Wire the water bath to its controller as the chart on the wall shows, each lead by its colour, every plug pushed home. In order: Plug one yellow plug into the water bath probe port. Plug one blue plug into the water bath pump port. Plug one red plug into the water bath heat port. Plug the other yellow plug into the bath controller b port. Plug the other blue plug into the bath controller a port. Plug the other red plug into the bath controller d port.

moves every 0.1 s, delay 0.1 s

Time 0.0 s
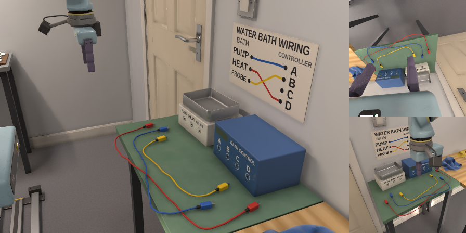C526 R442555449500600500462500593072e374470420

hold
R503504502501500499500
R509509504501499498495
R512515506501498497500
R513518506502498495497
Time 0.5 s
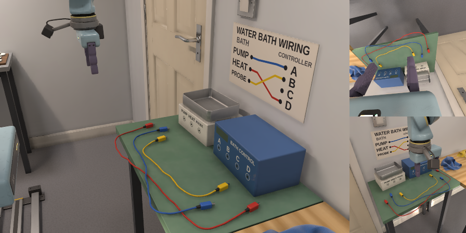C526 R445558450502600501461500592067e376470420

R513520505503498494500
R514522506503498495496
R517524508503498494500
R518525509503498494496
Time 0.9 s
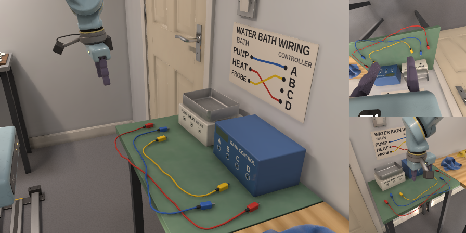C526 R451568453510599505458499591060e382472422

R519525509504497493500
R521526509504497493496
R520527510504498493500
R520528512504498493496
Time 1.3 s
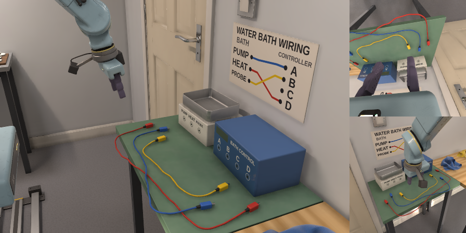C526 R461581458520597512454498589052e396476426

R520527512503497493500
R520527510503497493496
R521527509504497493500
R521526509504498493497
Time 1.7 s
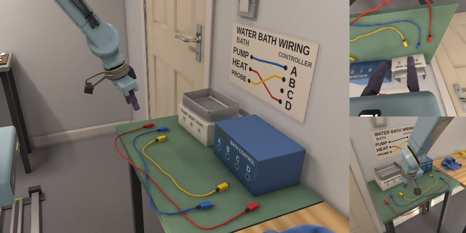C526 R468591463528594517450499587044e405481429

R521525509503498493500
R518523508503497493497
R517521507503498494500
R516519506503498495500
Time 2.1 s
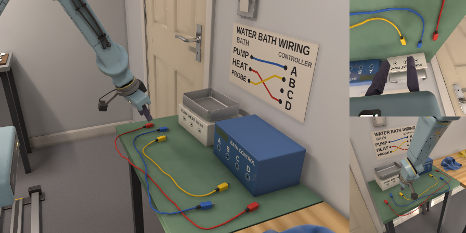C526 R477602466536590523447499585038e417488431

R514517506502498495500
R512516504502499496500
R508511504502499497500
R504505501501499499503
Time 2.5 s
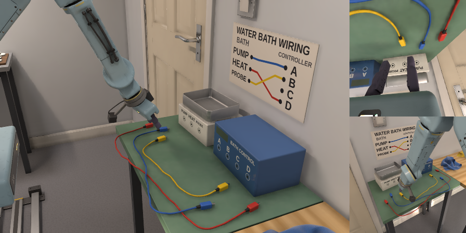C526 R483609469541587527445500583038e425495432

R501501500500500500503
R500500501500500500496
hold
hold
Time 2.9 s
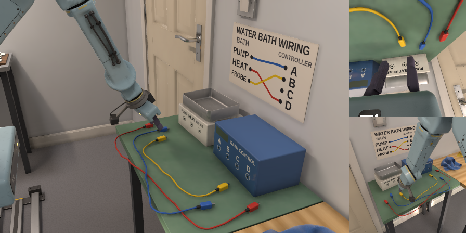C526 R483610469541587528444500583037e427496432

hold
R502503501
R504507502
R505510503
R506511502500501499497
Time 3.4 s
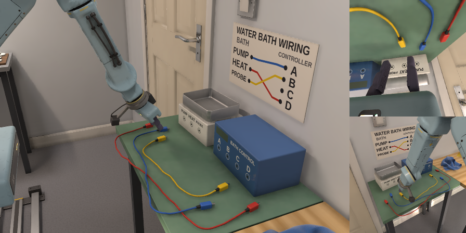C526 R484612470541587528444500583036e429498433

R506512502500501499507
R506512502
R505513502
R504513502
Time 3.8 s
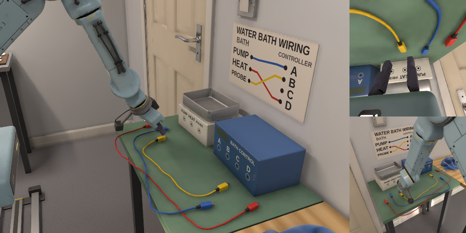C526 R487617471542586528445500584033e431501435

R503513502
R502511501500500500497
R501511500
R502509500
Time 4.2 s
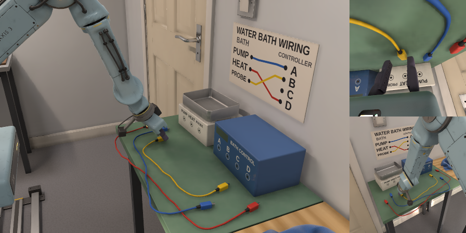C526 R488622471542586528445500583033e435506437

R501505500
hold
R500500499
hold
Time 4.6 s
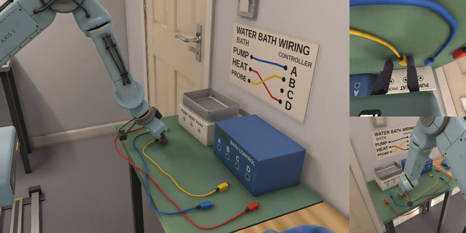C526 R488625471542586528445500583030e436508437

R500500500
hold
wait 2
R500500500500500500470
hold
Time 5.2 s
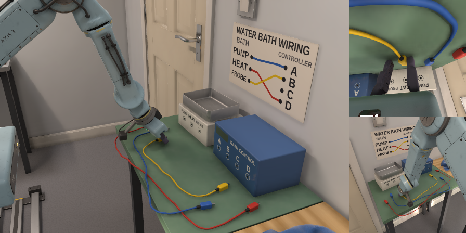C526 R489625471542586528445500583030e436508437

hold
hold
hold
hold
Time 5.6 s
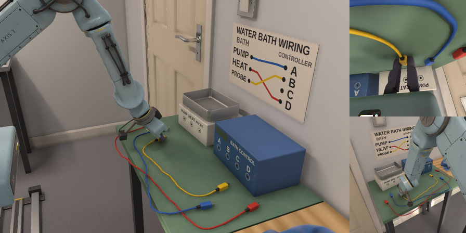C526 R489625471542586528445500583013e436508437

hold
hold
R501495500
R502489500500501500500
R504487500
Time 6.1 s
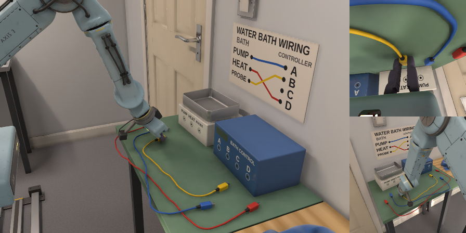C526 R489624471542586528445500583013e436507437

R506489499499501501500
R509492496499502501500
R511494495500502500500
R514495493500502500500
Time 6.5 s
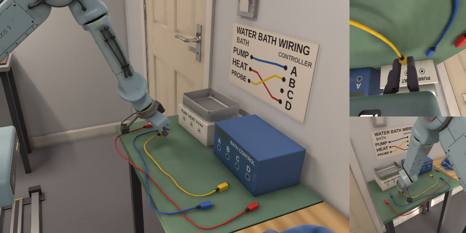C526 R491619470542587526447500585014e434504436

R517495491500503500500
R521495490500503500500
R523496489500503500500
R521497492
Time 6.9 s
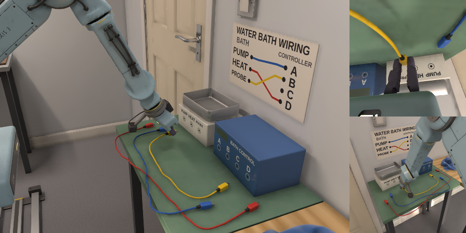C526 R499617467543587524450500587013e436505433

R519498494500502500500
R518499497
R516501500500501499500
R513501502500501499500
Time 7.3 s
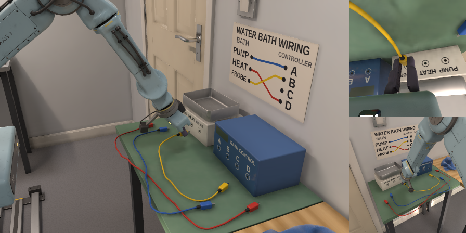C526 R509616464544587523453500588013e439509431

R511501503500501500500
R506501502
hold
hold
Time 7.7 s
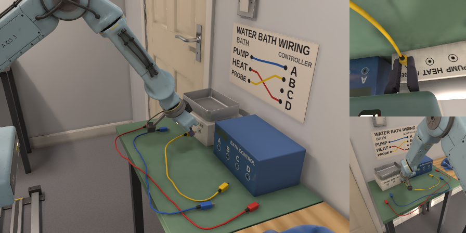C526 R512617465544587523454500589013e440511432

hold
R501500501
R502500502
R502500502
R502500502
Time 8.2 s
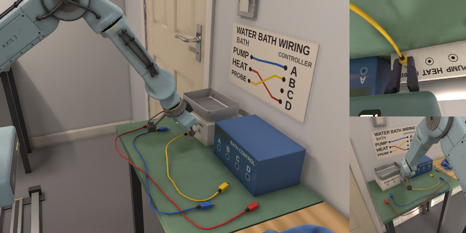C526 R513617466544587523454500589013e441511432

R502500502
R503500502
R503500502
R503501502
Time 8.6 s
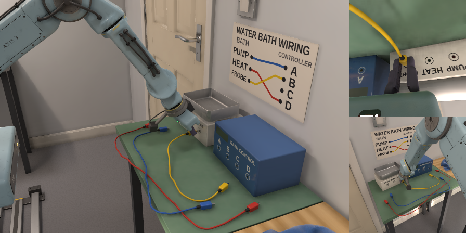C526 R514616467544587523454500589013e441512433

R503500501
R503499501
R500501500
hold
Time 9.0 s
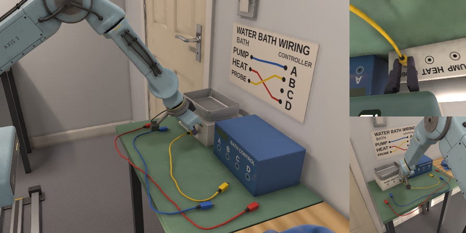C526 R515616467544587523454500589013e441513433

hold
R500500500
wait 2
R501500500
R503500501
R504500502
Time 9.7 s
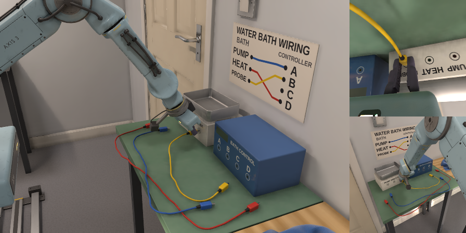C526 R515616467544587523454500589013e441512433

R505500502
R504500502
R504500502
hold
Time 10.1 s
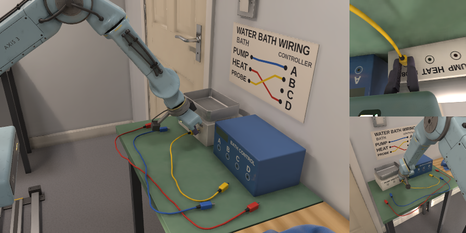C526 R515616467544587522454500589013e442513433

R504500502
hold
R505500502
hold
R505500502
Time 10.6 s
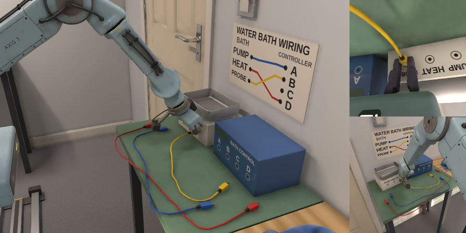C526 R516616468543587522454500589013e442513433

hold
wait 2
R504500502
R505500502
R505500502
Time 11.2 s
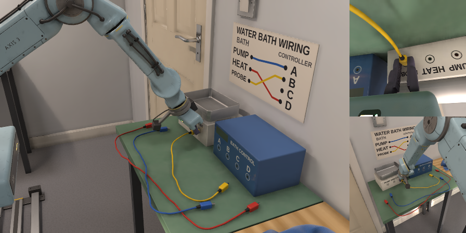C526 R516616468544587522454500589013e442514433

R505500502
hold
R505500502
hold
R506500503
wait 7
R504500502
R503500502
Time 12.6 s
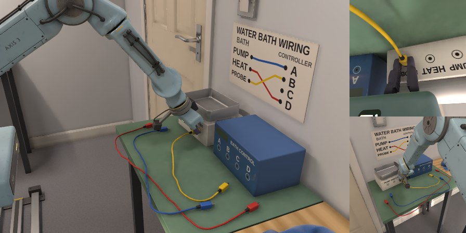C526 R517616468543587522454500589013e442514434

R502501501
hold
hold
hold
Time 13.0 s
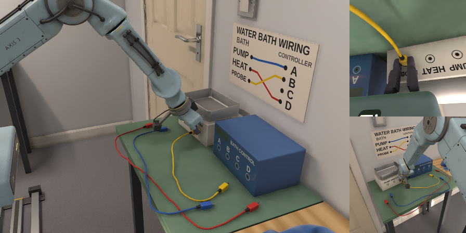C526 R517616468544587522454500589013e442514434

hold
hold
hold
R501500500
R500500500
R499500500
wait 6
R499500500500500500517
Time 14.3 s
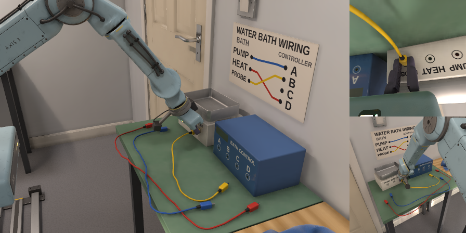C526 R517616468544587523454500589013e442514433

hold
hold
hold
hold
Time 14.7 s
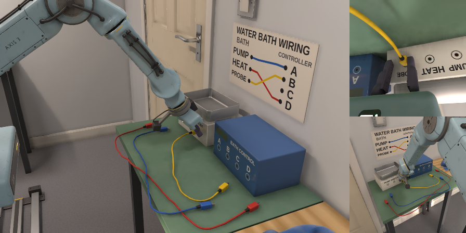C526 R516617468544587523454500589030e442513434

hold
R498498500
R496495500
R495491499
R494488497
R493487496
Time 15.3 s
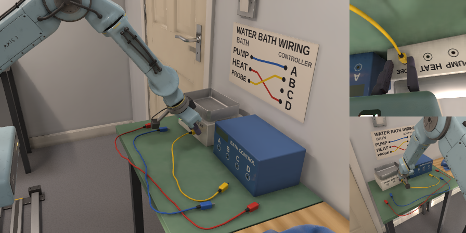C526 R515614468544587523454500589030e440511433

R492488498
R489493503500501500500
R486495509500502500500
R482498516500503501500
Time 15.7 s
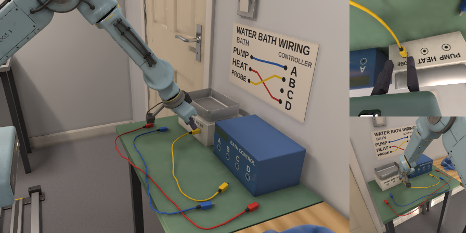C526 R511609467545587522455500589030e436506433

R480497522501504500500
R479498523500504500500
R478500521500504500500
R477503521500505500500
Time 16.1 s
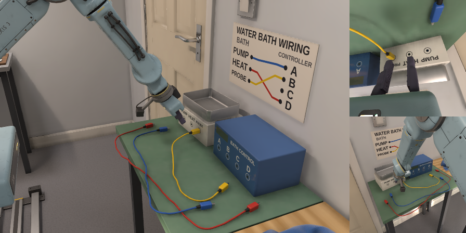C526 R502608476545587520459500591030e430503443

R476506521500505500500
R477510520500504500500
R482513516500503500500
R488514511
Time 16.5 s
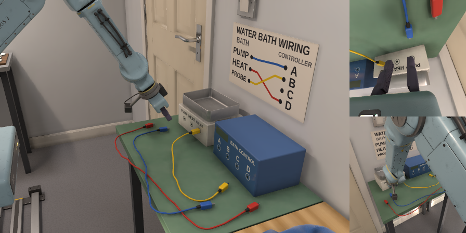C526 R492611485547586518466499594030e422502456

R493514506500501500500
R499515501
R503517501
R504516501
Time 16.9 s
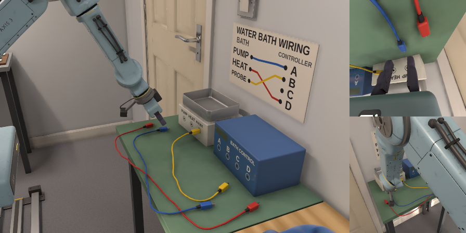C526 R489617488547586517468499595030e422506462

R502513500
R501511499
R501509499
R500505500
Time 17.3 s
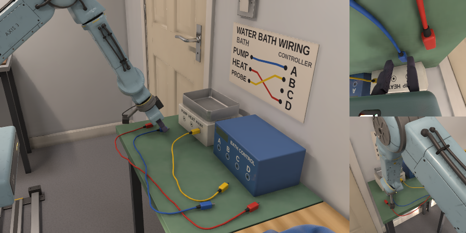C526 R490623488547587517468499595030e425510463

hold
hold
R500500500500500500470
hold
hold
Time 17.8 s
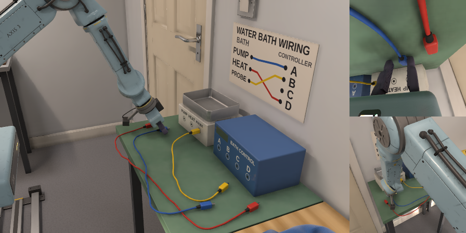C526 R490625488547586517468499595028e426511464

hold
hold
hold
hold
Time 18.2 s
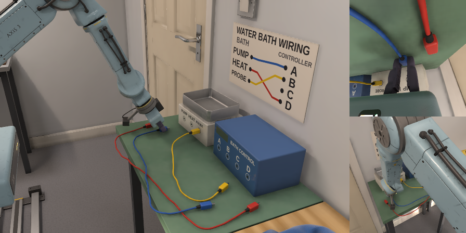C526 R490625488547587517468499595013e426511464

hold
R501495500499499500500
R502490500499498500500
R503488499500497500500
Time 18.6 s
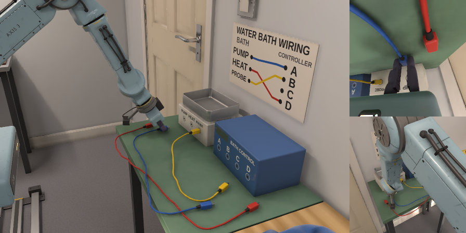C526 R490623488547587517466500594013e425510463

R506488498500496500500
R510489498500493500500
R514490498500491500500
R516493499500493501500
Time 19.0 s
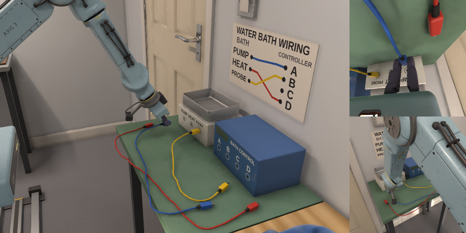C526 R494618487546587520459500591013e427508458

R515496502500496500500
R512499504
R509500504
hold
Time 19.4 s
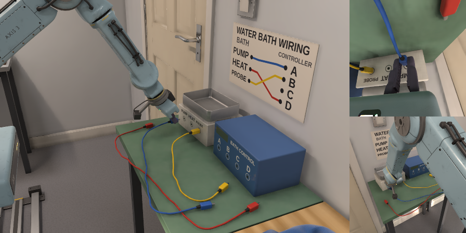C526 R500617488544587523454500589013e431509453

hold
R500500500
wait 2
R501499500
R503499499
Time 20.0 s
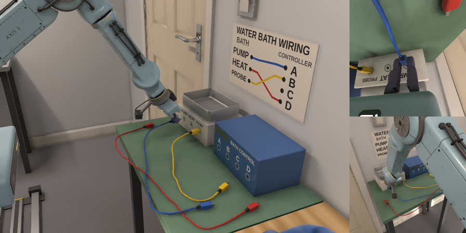C526 R500617488544587523454500589013e431510453

R503499500
R503499500
R503499501
R503500501
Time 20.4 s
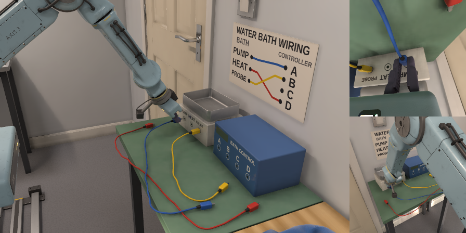C526 R502616488544587523454500589013e432510452

R503500502
R502500502
R502500501
R502500501
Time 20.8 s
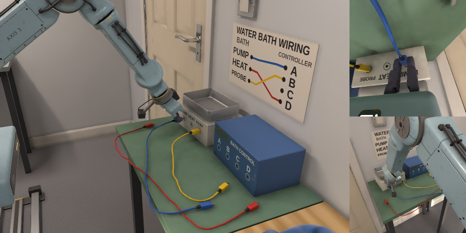C526 R503616489544587523454500589013e432510453

R503499501
R503499502
hold
R503499501
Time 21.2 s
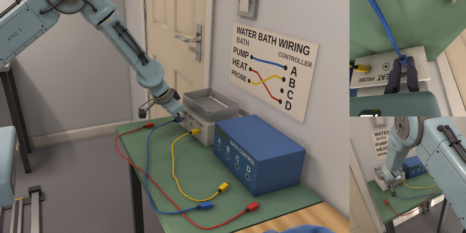C526 R503616489544587522454500589013e433511453

R504499502
R504499502
R504500502
R505500502
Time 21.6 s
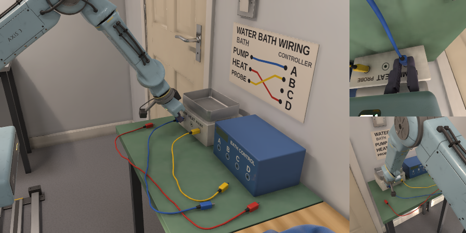C526 R504616490544587522454500589013e433511453

R505500503
R506500503
R506500503
R506499503
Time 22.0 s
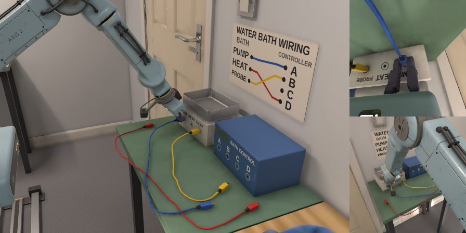C526 R505616490544587522454500589013e433512453

R506499503
R507499504
hold
R501501500500500500500
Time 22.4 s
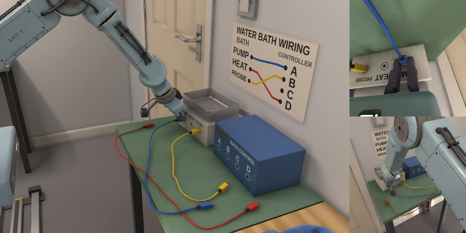C526 R505616490543587522454500589013e434512454

hold
hold
hold
hold
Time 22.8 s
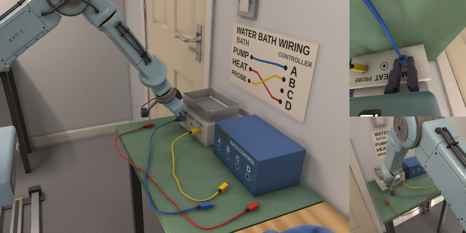C526 R505616491543587522454500589013e433512454

hold
R499501499
R499500498
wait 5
R500500500500500500500
hold
hold
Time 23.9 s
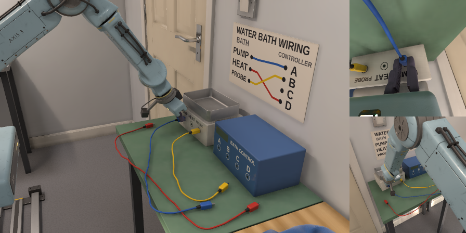C526 R505616491543587522454500589013e434512453

hold
R500500500500500500517
hold
hold
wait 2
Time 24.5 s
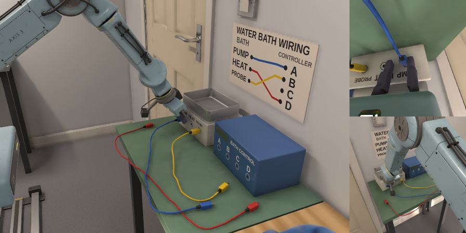C526 R505616491543587523454500589030e434512453

hold
R498499499
R496496499
R494491498
R493487497
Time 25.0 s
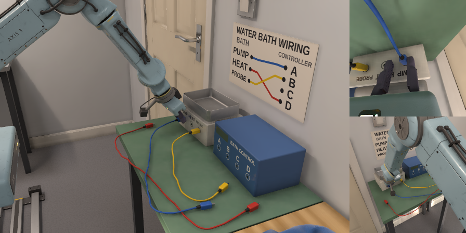C526 R504615490543587523454500589030e433511453

R492486497
R491487498499500501504
R486491502500499500500
R481496506500498500500
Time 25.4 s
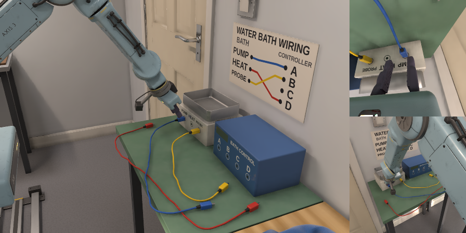C526 R499609490543587523454500589034e428505452

R476499510500496500500
R472501513501495499500
R470502511501496499500
R471504508500497500500
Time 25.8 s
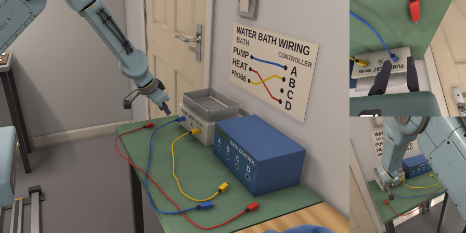C526 R489609494543587526449500586034e424502454

R472508505500497500503
R474512503500497500503
R481514502500498501503
R489515501500499501495
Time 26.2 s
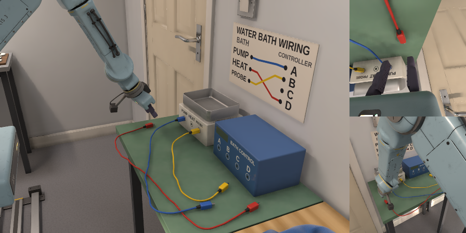C526 R477613496542587527445500584037e419500457

R497517500
R502517501
R503516501500500500505
R502514500
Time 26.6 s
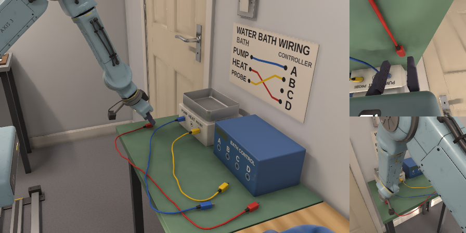C526 R476620496541587528445500583037e422504459

R501511499
R501508499
R500505500
R500502500
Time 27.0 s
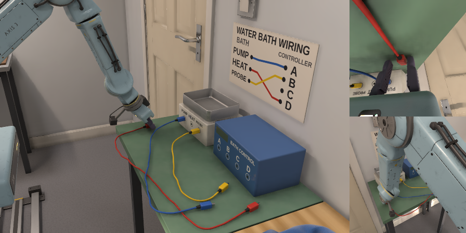C526 R477625496541587528445500583032e425507461

hold
hold
R501500499500500500468
R501499498
R501499498
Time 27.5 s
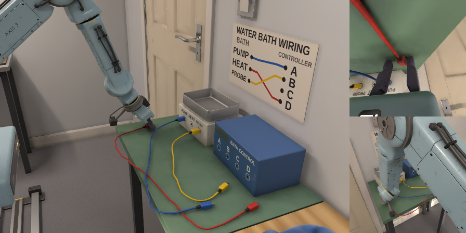C526 R477625495541587528445500583023e425508461

hold
hold
hold
hold
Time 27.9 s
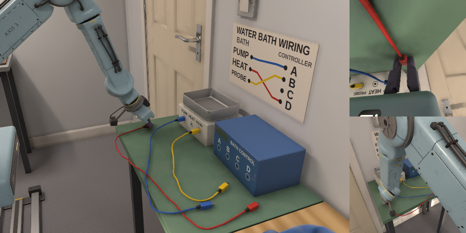C526 R477625495541587528445500583013e425508460

hold
R500492500
R501484499500500499500
R502481497
R503484496500501500500
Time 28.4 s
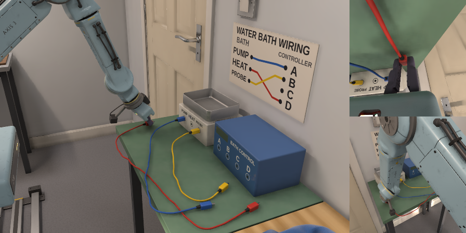C526 R477621495542587528445500583013e423505459

R505485495500502500500
R508484493
R513486488500502500500
R518487484500503500500
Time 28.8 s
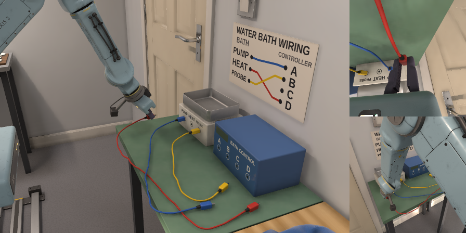C526 R479614493542587527446500584013e421501456

R522489482500503500500
R525492481500504500500
R524498481500503500500
R523503480500503500500
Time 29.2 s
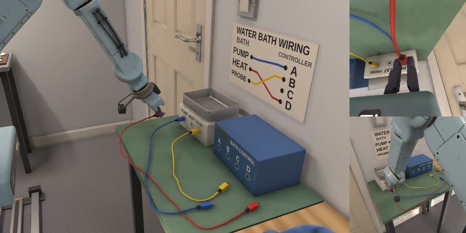C526 R489609485544587525451500587013e424500449

R523505481
R522506484500502500500
R520508490
R516510497
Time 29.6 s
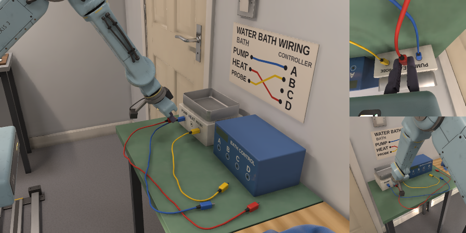C526 R499611477544587523454500589013e431503443

R513510501
R510508503
R508506503
R506503503
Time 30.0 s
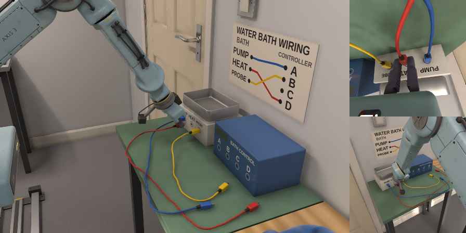C526 R505616477544587523454500589013e436509442

R503501502
hold
hold
R501500500
R502500500
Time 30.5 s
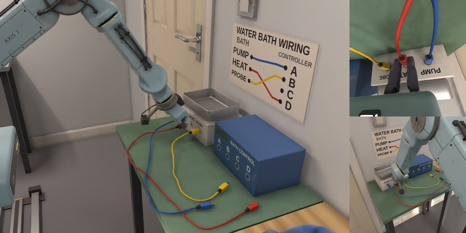C526 R506616478544587523454500589013e436510443

R503501500
R503501500
R503500500
R503500501
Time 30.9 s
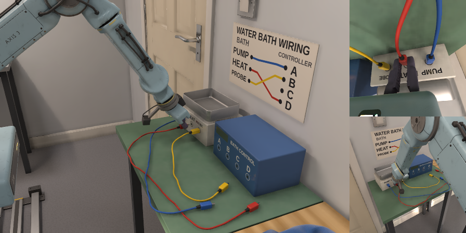C526 R508617478544587523454500589013e437511443

R502500501
R502500501
R502500501
R502501501
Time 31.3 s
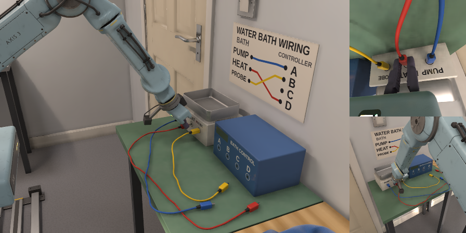C526 R509617478544587523454500589013e437511443

R502500500
R502500500
R503501500
R504501501
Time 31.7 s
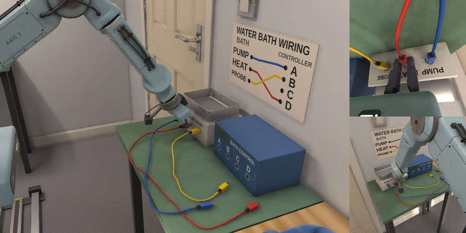C526 R509617479544587523454500589013e438512443

R504500501
R504500501
R505500501
R506501501500500499500
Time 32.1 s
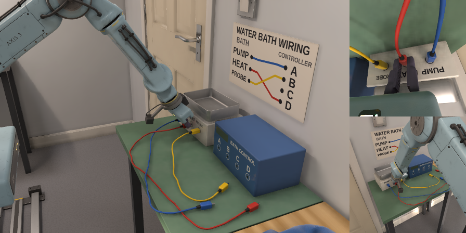C526 R510617479544587523454500589013e438512443

R506501502
R506501502
R506501502
R506501501
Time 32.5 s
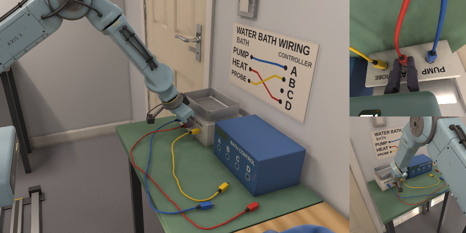C526 R511617480544587523454500589013e438513443

R506501502
R507501502
R508501503
hold
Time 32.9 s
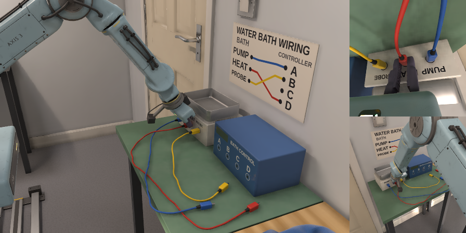C526 R511617480544587522454500589013e439513444

R501501500500500500500
hold
hold
hold
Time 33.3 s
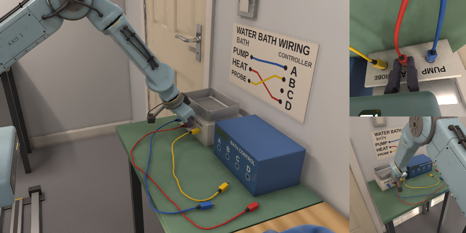C526 R511617480544587522454500589013e438513444

hold
hold
R500501500
hold
R499501499
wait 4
R499501499500500500514
R499501499500500500510
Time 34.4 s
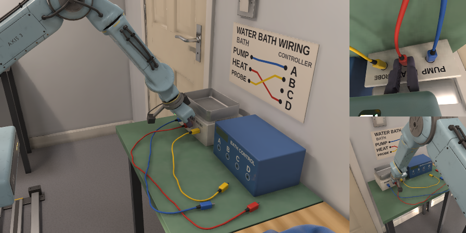C526 R511617480544587523454500589013e438513443

hold
hold
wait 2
R499498500
R497496499
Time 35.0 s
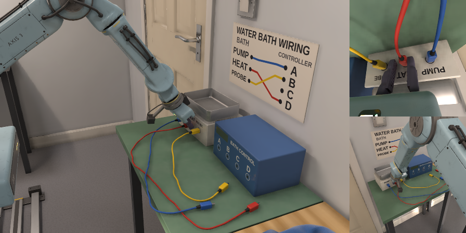C526 R511617480544587523454500589023e438513443

R495492498
R493488498
R492486497
R491486495500500501505
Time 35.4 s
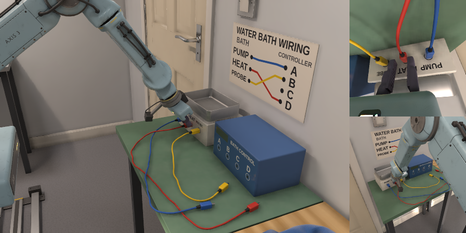C526 R509613479544587523454500589023e436510443

R493487488500499500500
R494487479
R497488470500498500500
R501491465500496500500
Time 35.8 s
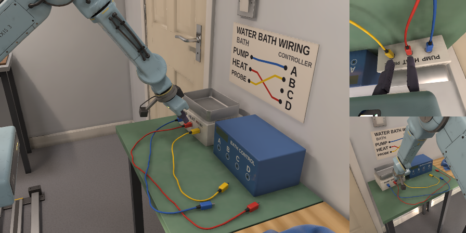C526 R506607473544587523454500589028e433504437

R504496465500496500500
R506499467500496500500
R508500468500494500505
R511501465501493500503
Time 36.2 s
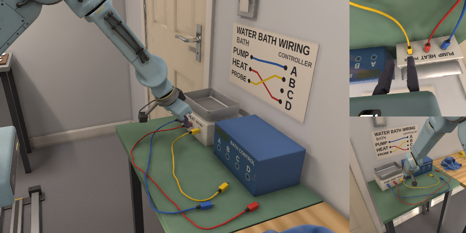C526 R507605459543587525449501586028e434502422

R511501465501493500500
R510501465500493500500
R510502466500492500500
R512503467500492500500
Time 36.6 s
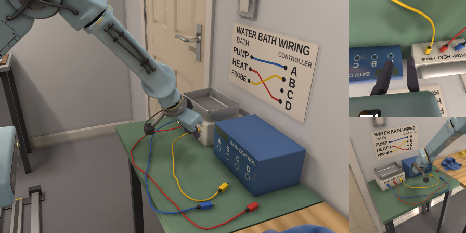C526 R512605444540587530440500580031e437506402

R512503468500493500500
R512502470500493500504
R512501470500493500500
R511501471500494500500
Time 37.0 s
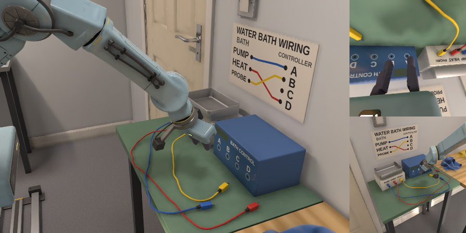C526 R517606429536587534431500572031e439513386

R510503472501495500497
R510507475501496500500
R510510477500496500500
R510512478500496500500
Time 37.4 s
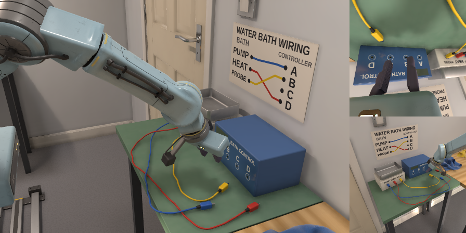C526 R522608417533587537425500566032e439521375

R510513478500497500500
R508511482500497500500
R505507490
hold
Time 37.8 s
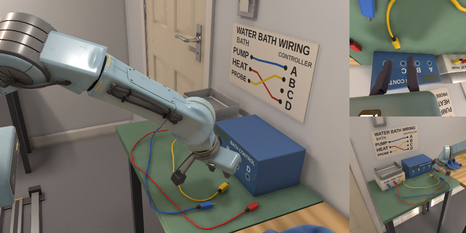C526 R526613408531587539421500562032e441529370

hold
hold
R503505500500502500500
R506511501500504500500
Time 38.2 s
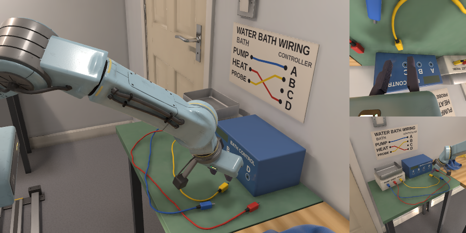C526 R527614407531587539422500562032e441530369

R508514502500505500500
R507513502500504499500
R504514501
R502514501500501500500
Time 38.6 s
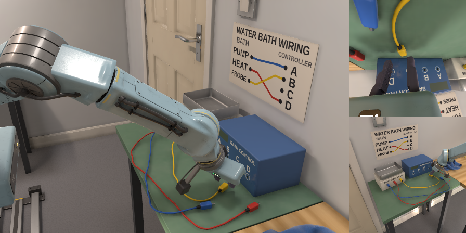C526 R530620408533587537425500567032e444534371

R502511501
R501509500
hold
R500501500
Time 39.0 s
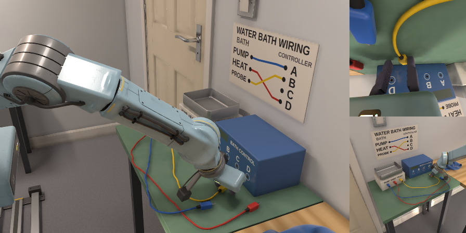C526 R530625408534587537426500567032e446537372

hold
hold
R501501500500500500468
hold
R501501500
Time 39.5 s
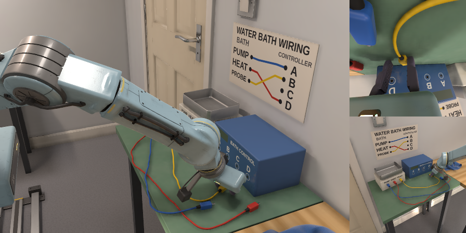C526 R530625408534587537426500567029e446537372

hold
hold
hold
hold
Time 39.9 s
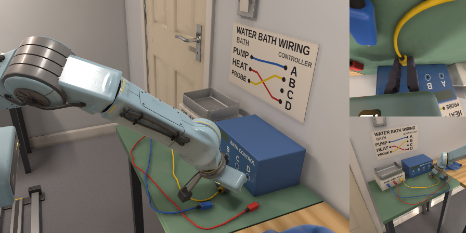C526 R531625408534587537426500567013e446538372

R500494501500502500500
R500488502500503500500
R500486504500504500500
R500488505500505500500
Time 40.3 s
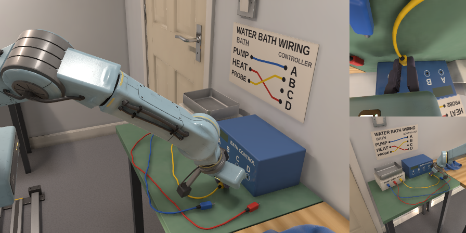C526 R530621409535587536429500570013e445534373

R500491507500505500500
R498494509500506501500
R498495510500508500500
R497496512500510500500
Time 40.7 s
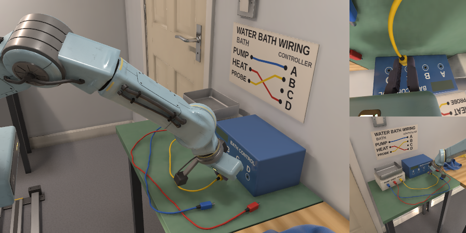C526 R530618412537587533435500576013e445530377

R497497513500510500500
R497497514499510500500
R497498515499511500500
R497500518500511500500
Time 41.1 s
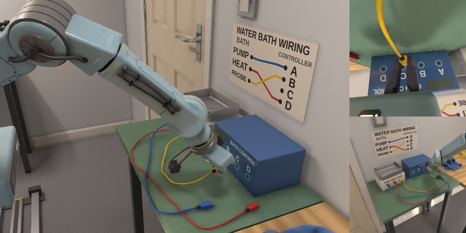C526 R529616418543587526447500585013e445523386

R497501520500511500500
R498501521500510500500
R501501518500508500500
R503500511500505500500
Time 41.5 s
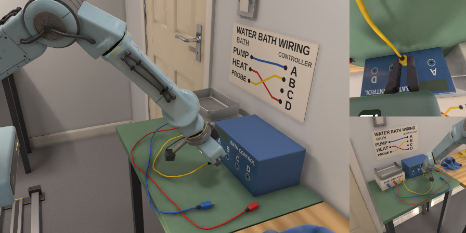C526 R528617427546587519461500592013e446518400

R505499506
R506499504
hold
hold
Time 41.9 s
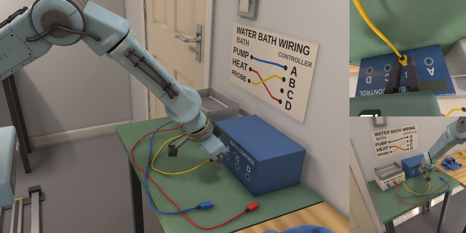C526 R530617429547587518464500593013e446518405

hold
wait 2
R501500499
R502500499
R502499500
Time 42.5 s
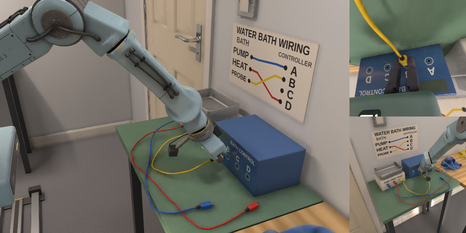C526 R530617429547587518464500593013e447518405

R502499501
R502499501
R503500500
R503500501
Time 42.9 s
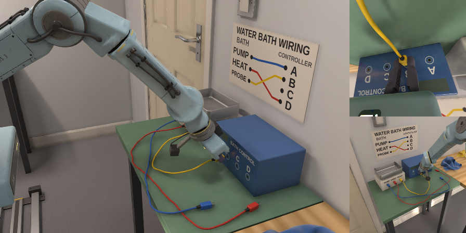C526 R531616429547587518464500593013e447519405

R503501501
R503500501
R503500501
hold
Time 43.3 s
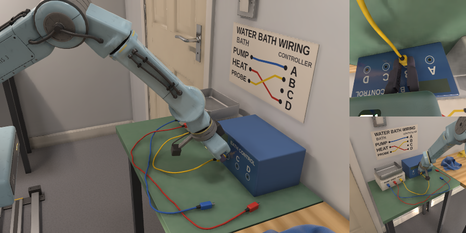C526 R532617430546587518464500593013e447520405

R503500501
hold
R504500501
R504500501
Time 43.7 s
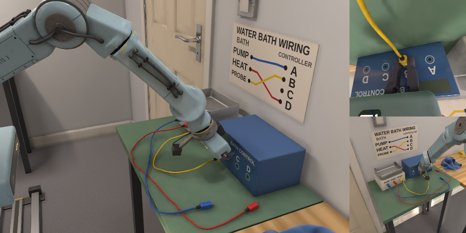C526 R532617430546587518464500593013e448520406

R505500501
R505499501
R506500502
R507499502
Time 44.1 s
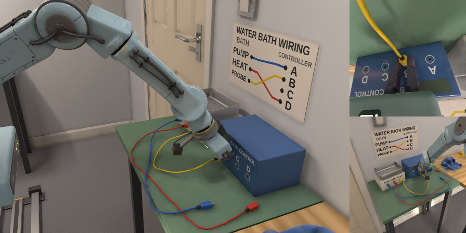C526 R533617430546587518464500593013e448521406

hold
R506499501
R506499502
R507499502
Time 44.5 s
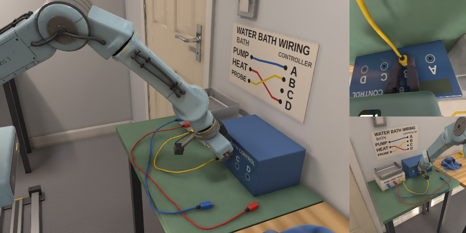C526 R534617430545587518464499593013e448521406

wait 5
R505499501
R503500500
R501500499
R499500499
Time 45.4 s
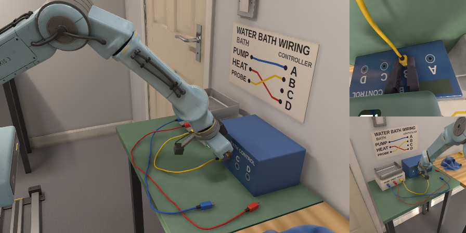C526 R534617430546587518464500593013e448521406

R499500498
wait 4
R500500500500500500500
hold
hold
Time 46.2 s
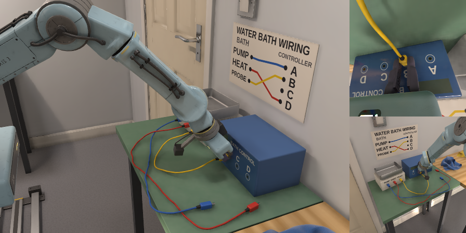C526 R534617430547586519464500593013e448521406

hold
R500500499500500500517
hold
hold
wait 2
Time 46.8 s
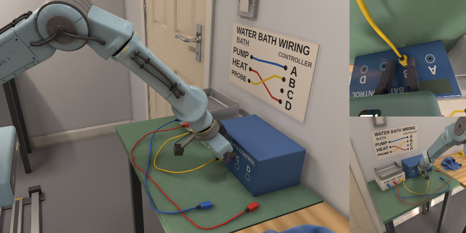C526 R534617430547586519463500593030e448521406

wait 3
R498498499
R495495499499501500500
R494490499
R494486499
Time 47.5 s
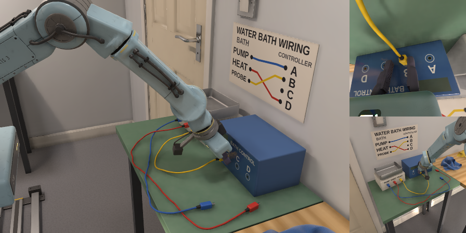C526 R533616430547587518464500593030e447520406

R493486497
R491487495500500501504
R491491489
R491496481500501500500
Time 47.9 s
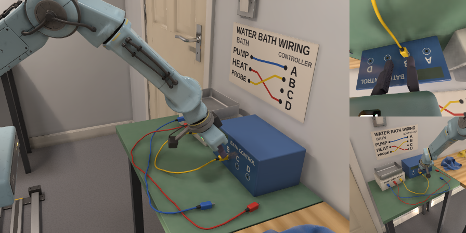C526 R529610429547587517464500593030e444514405

R492499472500502500500
R491500466500502500500
R490501464500502500500
R490501467500502500500
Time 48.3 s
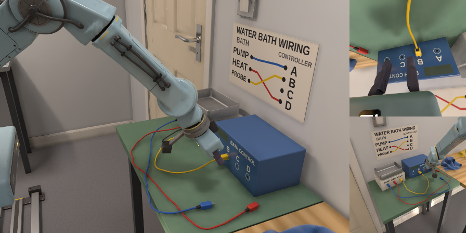C526 R526609417547587516467500594034e441511397

R488503467500502500504
R485506466500502500500
R485509469500502500500
R489511474500502500500
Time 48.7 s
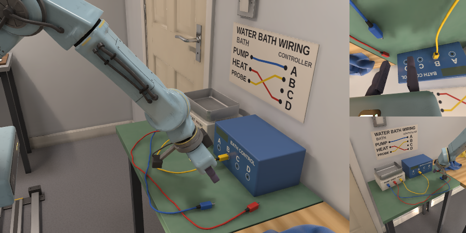C526 R520610402547587515470500595038e437510387

R493513481
R497514488500501500500
R500516495
R503517500500500500503
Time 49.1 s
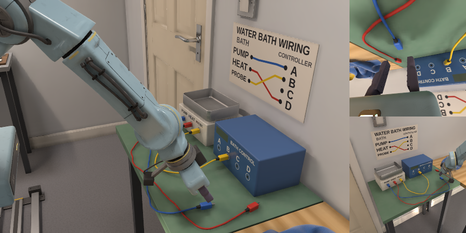C526 R517616393548587514472500596038e436513380

R504516501
R503514500500500500495
R502510499
R501507499
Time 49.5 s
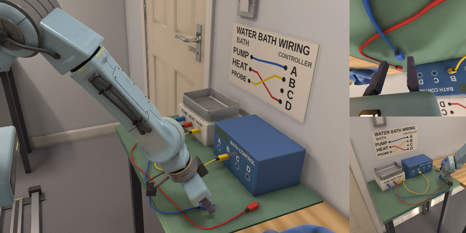C526 R518623393548587514472500596037e440518379

hold
hold
hold
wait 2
R500501498500500500491
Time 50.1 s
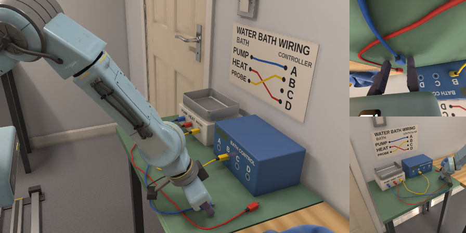C526 R518624393548587514472500596035e440519379

R501502495500499500465
hold
hold
hold
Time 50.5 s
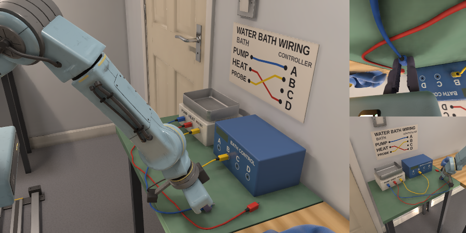C526 R519625392548587514471500596013e440520378

R500500500
hold
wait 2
R500492502
R500484503
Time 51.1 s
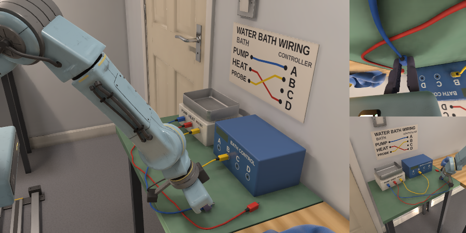C526 R519625392548587514471500596013e440520378

R500481505
R501483507
R501485510501499500500
R501485512
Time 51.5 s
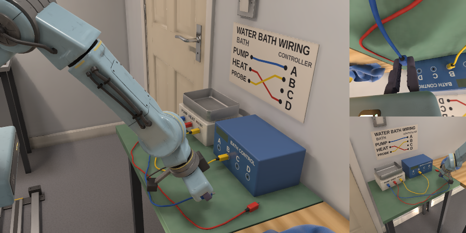C526 R519617395548587514471500596013e437514380

R501486517500499500500
R502487524
R502489527500499501500
R502490529
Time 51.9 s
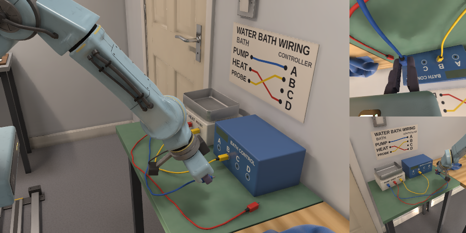C526 R519611402548587515469500595013e437511385

R502492531500499500500
R501496533500498500500
R500499532
R500501531500499500500
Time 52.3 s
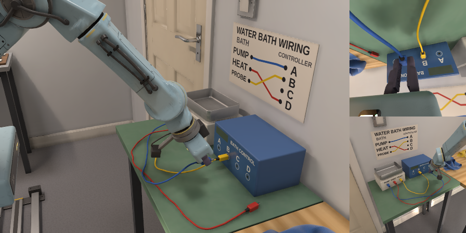C526 R520608415547587517467499594013e438508395

R499504532500498499500
R500507531
R501507527500499500500
R502507523
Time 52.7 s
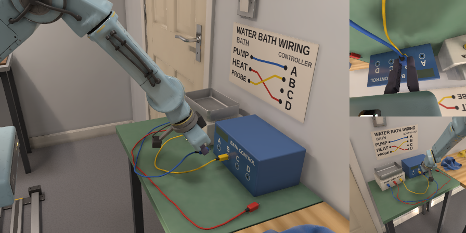C526 R520610429547586518465500594013e439508406

R504509519
R506511515
R507511510
R507509508
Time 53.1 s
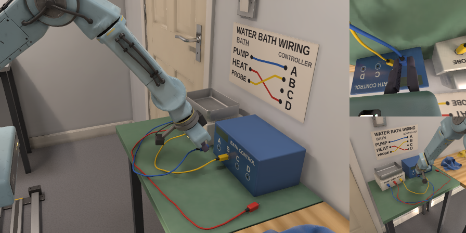C526 R521614438546587518465500594013e442511413

R506506505
R504503503
R502501501
hold
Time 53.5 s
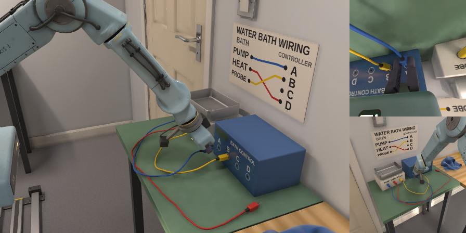C526 R524616440547587518465500594013e445514415

hold
hold
R502500500
R504500500
R505500500
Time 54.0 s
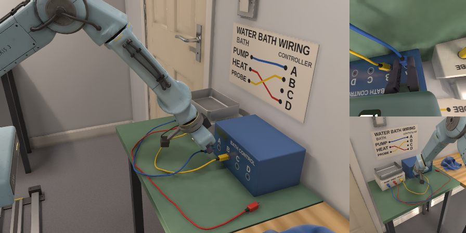C526 R525617441547587518465500594013e445515415

R504500500
R503500501
R503500502
R503500502
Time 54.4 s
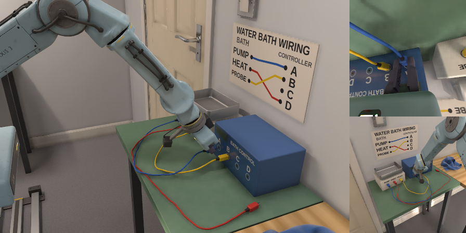C526 R526617441547587518465500594013e446516415

R503500501
R503499501
R502500501
R503500501
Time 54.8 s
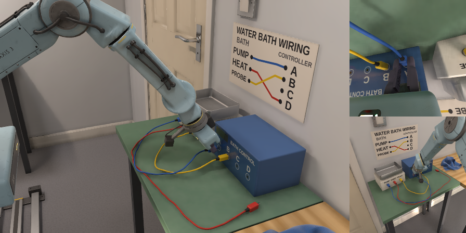C526 R527617441547587518465500594013e446517416

R503500501
R503500501
R504501501
R505501502
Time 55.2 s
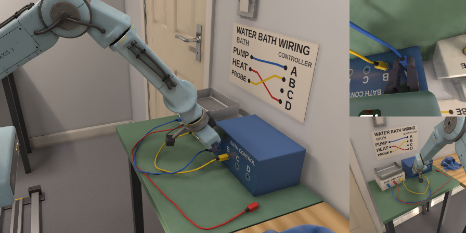C526 R528617442546587518465500594013e446517416

R506501502
hold
R506500502
hold
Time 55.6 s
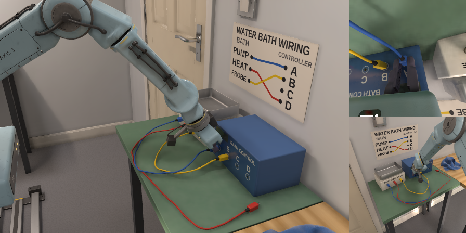C526 R529617442546587518465500594013e447518416

R506500502
R506500502
R507500502
R508500502
R509500503
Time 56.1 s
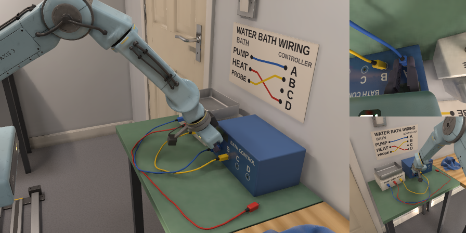C526 R529617442545587518465499594013e447518417

R501501500500500500500
hold
hold
hold
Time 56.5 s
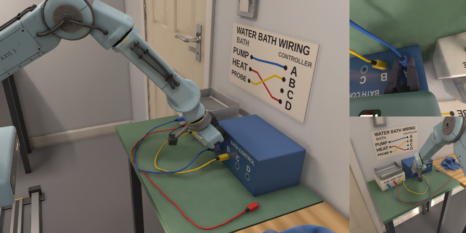C526 R529617442546587518465499593013e447518417

hold
hold
hold
R499500499
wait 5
R500500500500500500500
hold
hold
hold
R500500500500500500514
R500500500500500500510
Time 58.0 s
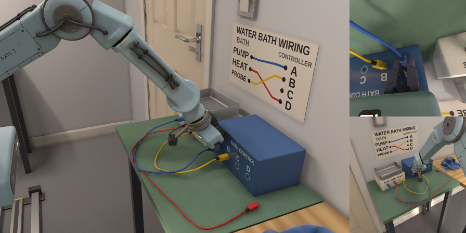C526 R529617442546587518464499593013e447518416

hold
hold
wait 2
R499498500
R497496500
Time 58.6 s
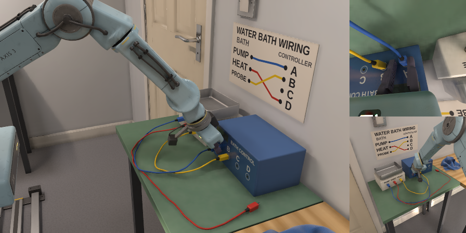C526 R529617442546587518464499593023e447518416

R495491499
R493488498
R491486497
R491487495500500500506
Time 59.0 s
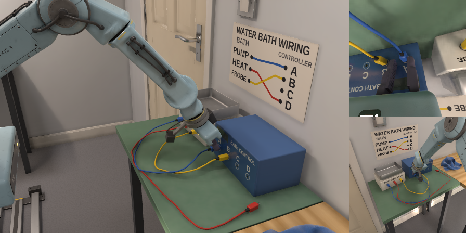C526 R527613442546587518464499593023e445515416

R494490487500499500500
R498491478500498500500
R502494470500496500500
R506496466500495499500
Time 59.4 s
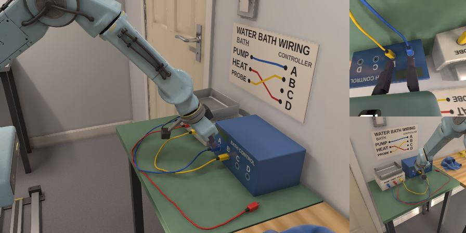C526 R525608436546587518463500593029e442511410

R509498465500496499500
R511500468500496500504
R513501468500495500500
R514502466500495500505
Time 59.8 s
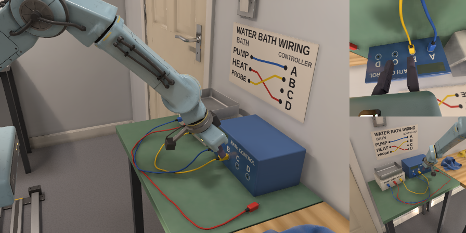C526 R528607422545587521457500590030e442514396

R513501467500496500500
R513501467500496500500
R513502468500496500500
R513504470500496500500
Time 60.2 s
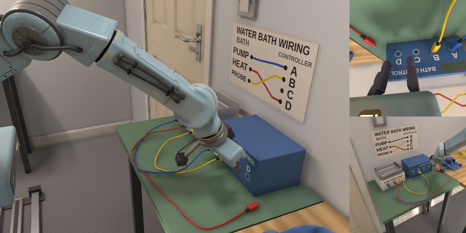C526 R535608405543587525450500587035e444523382

R514508471500496500500
R515512472500496500504
R514515481500497500500
R511516490500498500500
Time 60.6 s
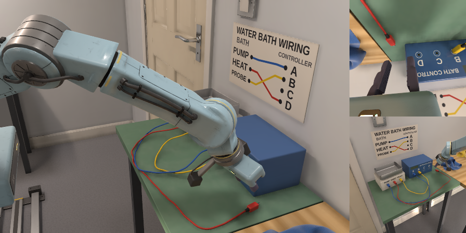C526 R542612393541587527445500583039e447535376

R507518497500499500497
R504520500
R503519501
R502516500
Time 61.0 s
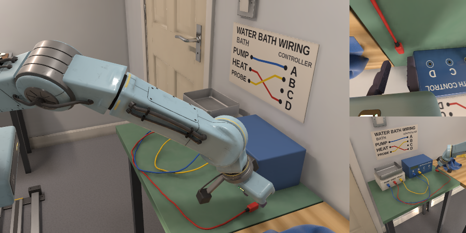C526 R544619392541587528444500583036e449541376

R501512500
R500508500
R500504500
R500501499
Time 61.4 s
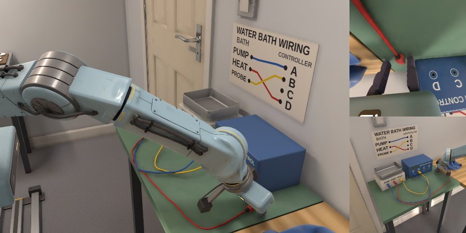C526 R545624392541587528444500583036e450545376

hold
hold
R501500497500501500490
R502500495500501500464
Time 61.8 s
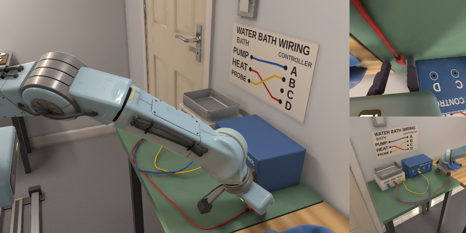C526 R545625392541587528444500583036e450545376

R502500497
hold
hold
hold
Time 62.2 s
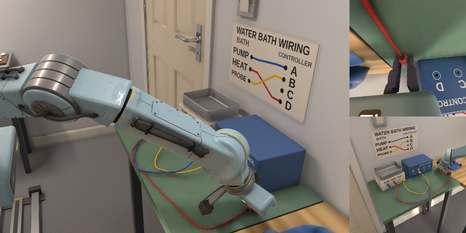C526 R546625390541587527445500583013e450546376

hold
hold
hold
R497494500500501499500
R494489500501502499500
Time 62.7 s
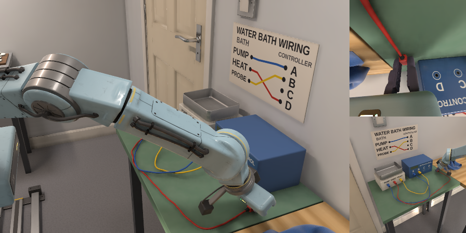C526 R545624391541587527445500583013e450546376

R493486501501503499500
R493488505500504500500
R491489512500506500500
R489491520500508500500
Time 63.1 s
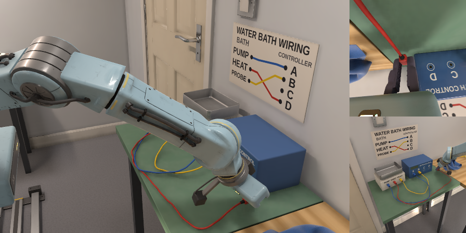C526 R542619392544586525450500586013e448538375

R489494523500508501500
R490496523500508501500
R494498519500507500500
R497499516500505500500
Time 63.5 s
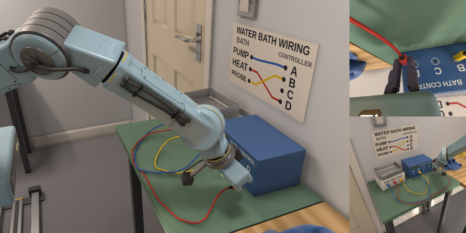C526 R538616401546586520461500592013e446528383

R501500511
R504500506
R503501503
hold
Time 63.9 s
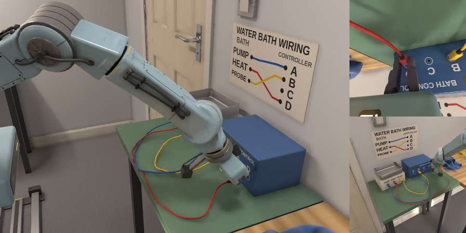C526 R538616405547587519464499593013e447526388

R500500500
hold
hold
R501500500
R503500500
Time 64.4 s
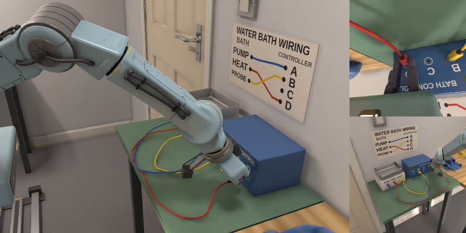C526 R538616406547586519463500593013e447526388

R503500500
R502500500
R502500500
R502500501
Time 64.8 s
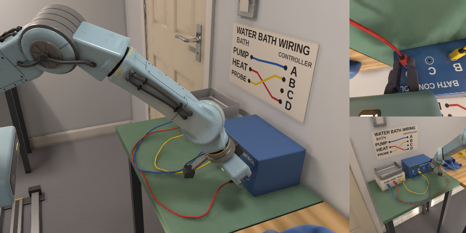C526 R539616406547586519463500593013e448527388

R502500501
R502500501
R502500501
R502500501
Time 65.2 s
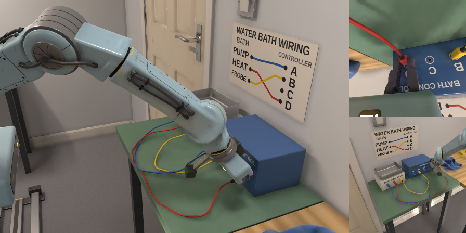C526 R540616406547586519463500593013e448528389

R503500500
hold
R503500501
R504500501
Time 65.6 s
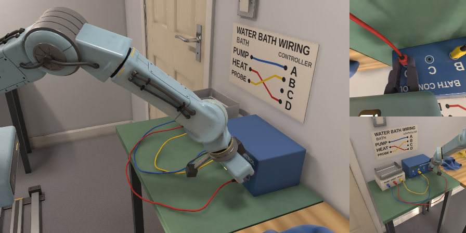C526 R541616407546587519463499593013e449528389

R504501501
R504501501
R505501501
R505501501
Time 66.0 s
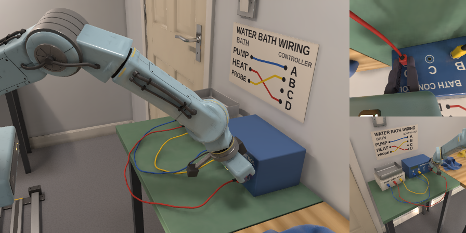C526 R542616407546587519463499593013e449529390

R506501501
R507500501
R507500501
R507500501
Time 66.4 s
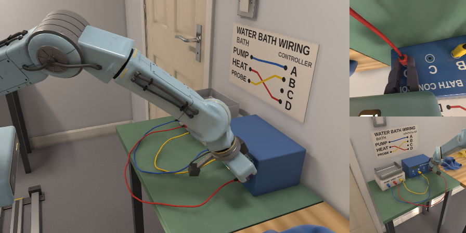C526 R543616407546587519463499593013e450530390

R507500501
R508500502
R501501500500500500500
hold
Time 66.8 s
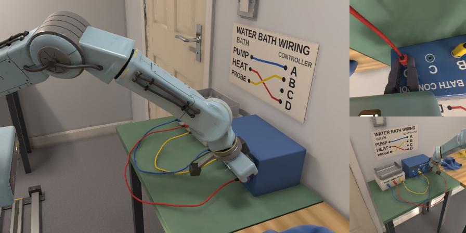C526 R543616407545587519464499593013e450530391

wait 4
R499501500
R498501499
hold
hold
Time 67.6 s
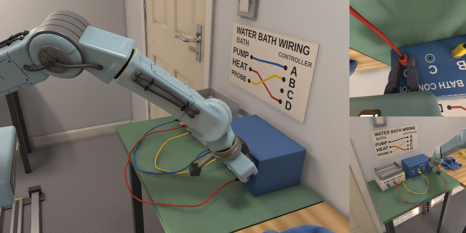C526 R543616407546587519463499593013e450530390

hold
hold
hold
R500500500500500500500
hold
hold
hold
R500500500500500500517
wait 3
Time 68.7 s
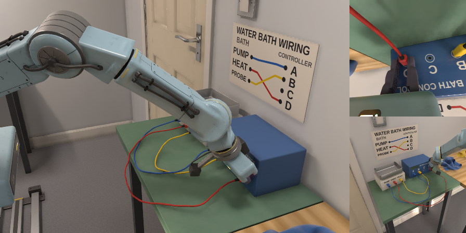C526 R543616407546587519463499593023e450530390

hold
hold
R498498500
R496496500500500501500
R494491499
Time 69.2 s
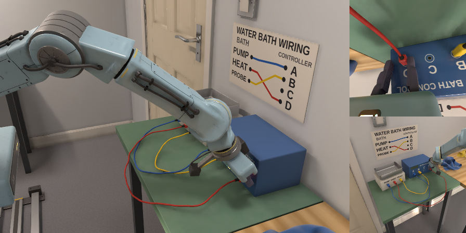C526 R542616407546587519464499593030e449529390

R493487499500500500504
R490484499500500500500
R487482499500500501511
R483478500499498501500
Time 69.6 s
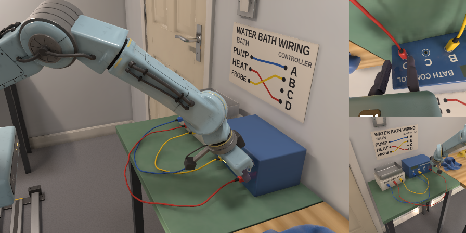C526 R539611407545587519464499593034e447524390

R479476503499497501512
R475475508499497502500
R473475511498497503510
R473476511498496502500
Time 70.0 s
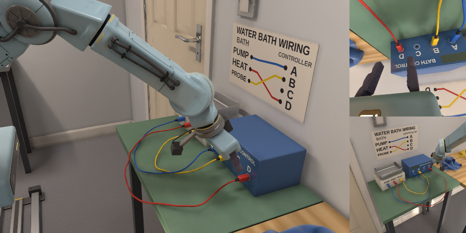C526 R530601408543588519461499592052e439512390

R473479511499496502506
R472481513499497503500
R472483515499497503504
R472485516499497503500
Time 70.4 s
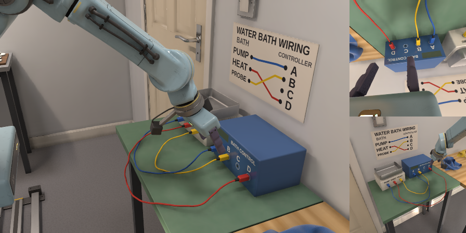C526 R518591413539590519456500590065e430501392

R472486517499497503500
R473488519499497503500
R473489518499497502504
R474491518499497502500
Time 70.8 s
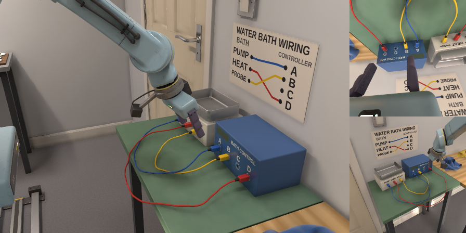C526 R505585421535592519452500588068e422492397

R477493517499497502500
R486497510
hold
R500501500500500501500
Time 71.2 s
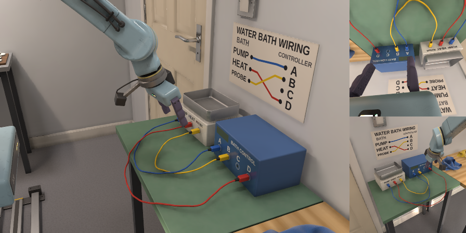C526 R496581427532593519449500586072e415487401

hold
R500500500
hold
hold
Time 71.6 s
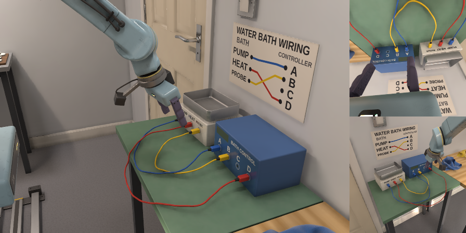C526 R496582427532593519449500586072e415487401

hold
hold
hold
hold
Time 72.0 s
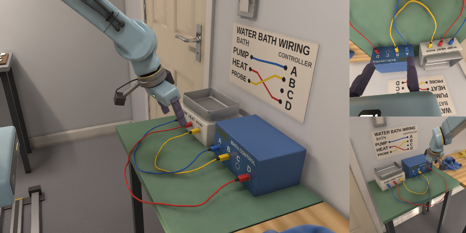C526 R496582427532593519449500586072e415487401

hold
hold
hold
hold
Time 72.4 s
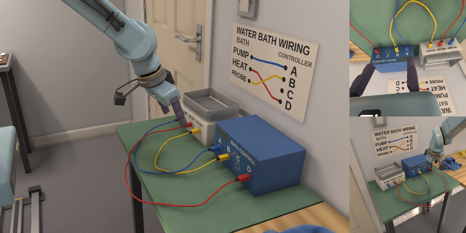C526 R496582427532593519449500586072e415487401

done
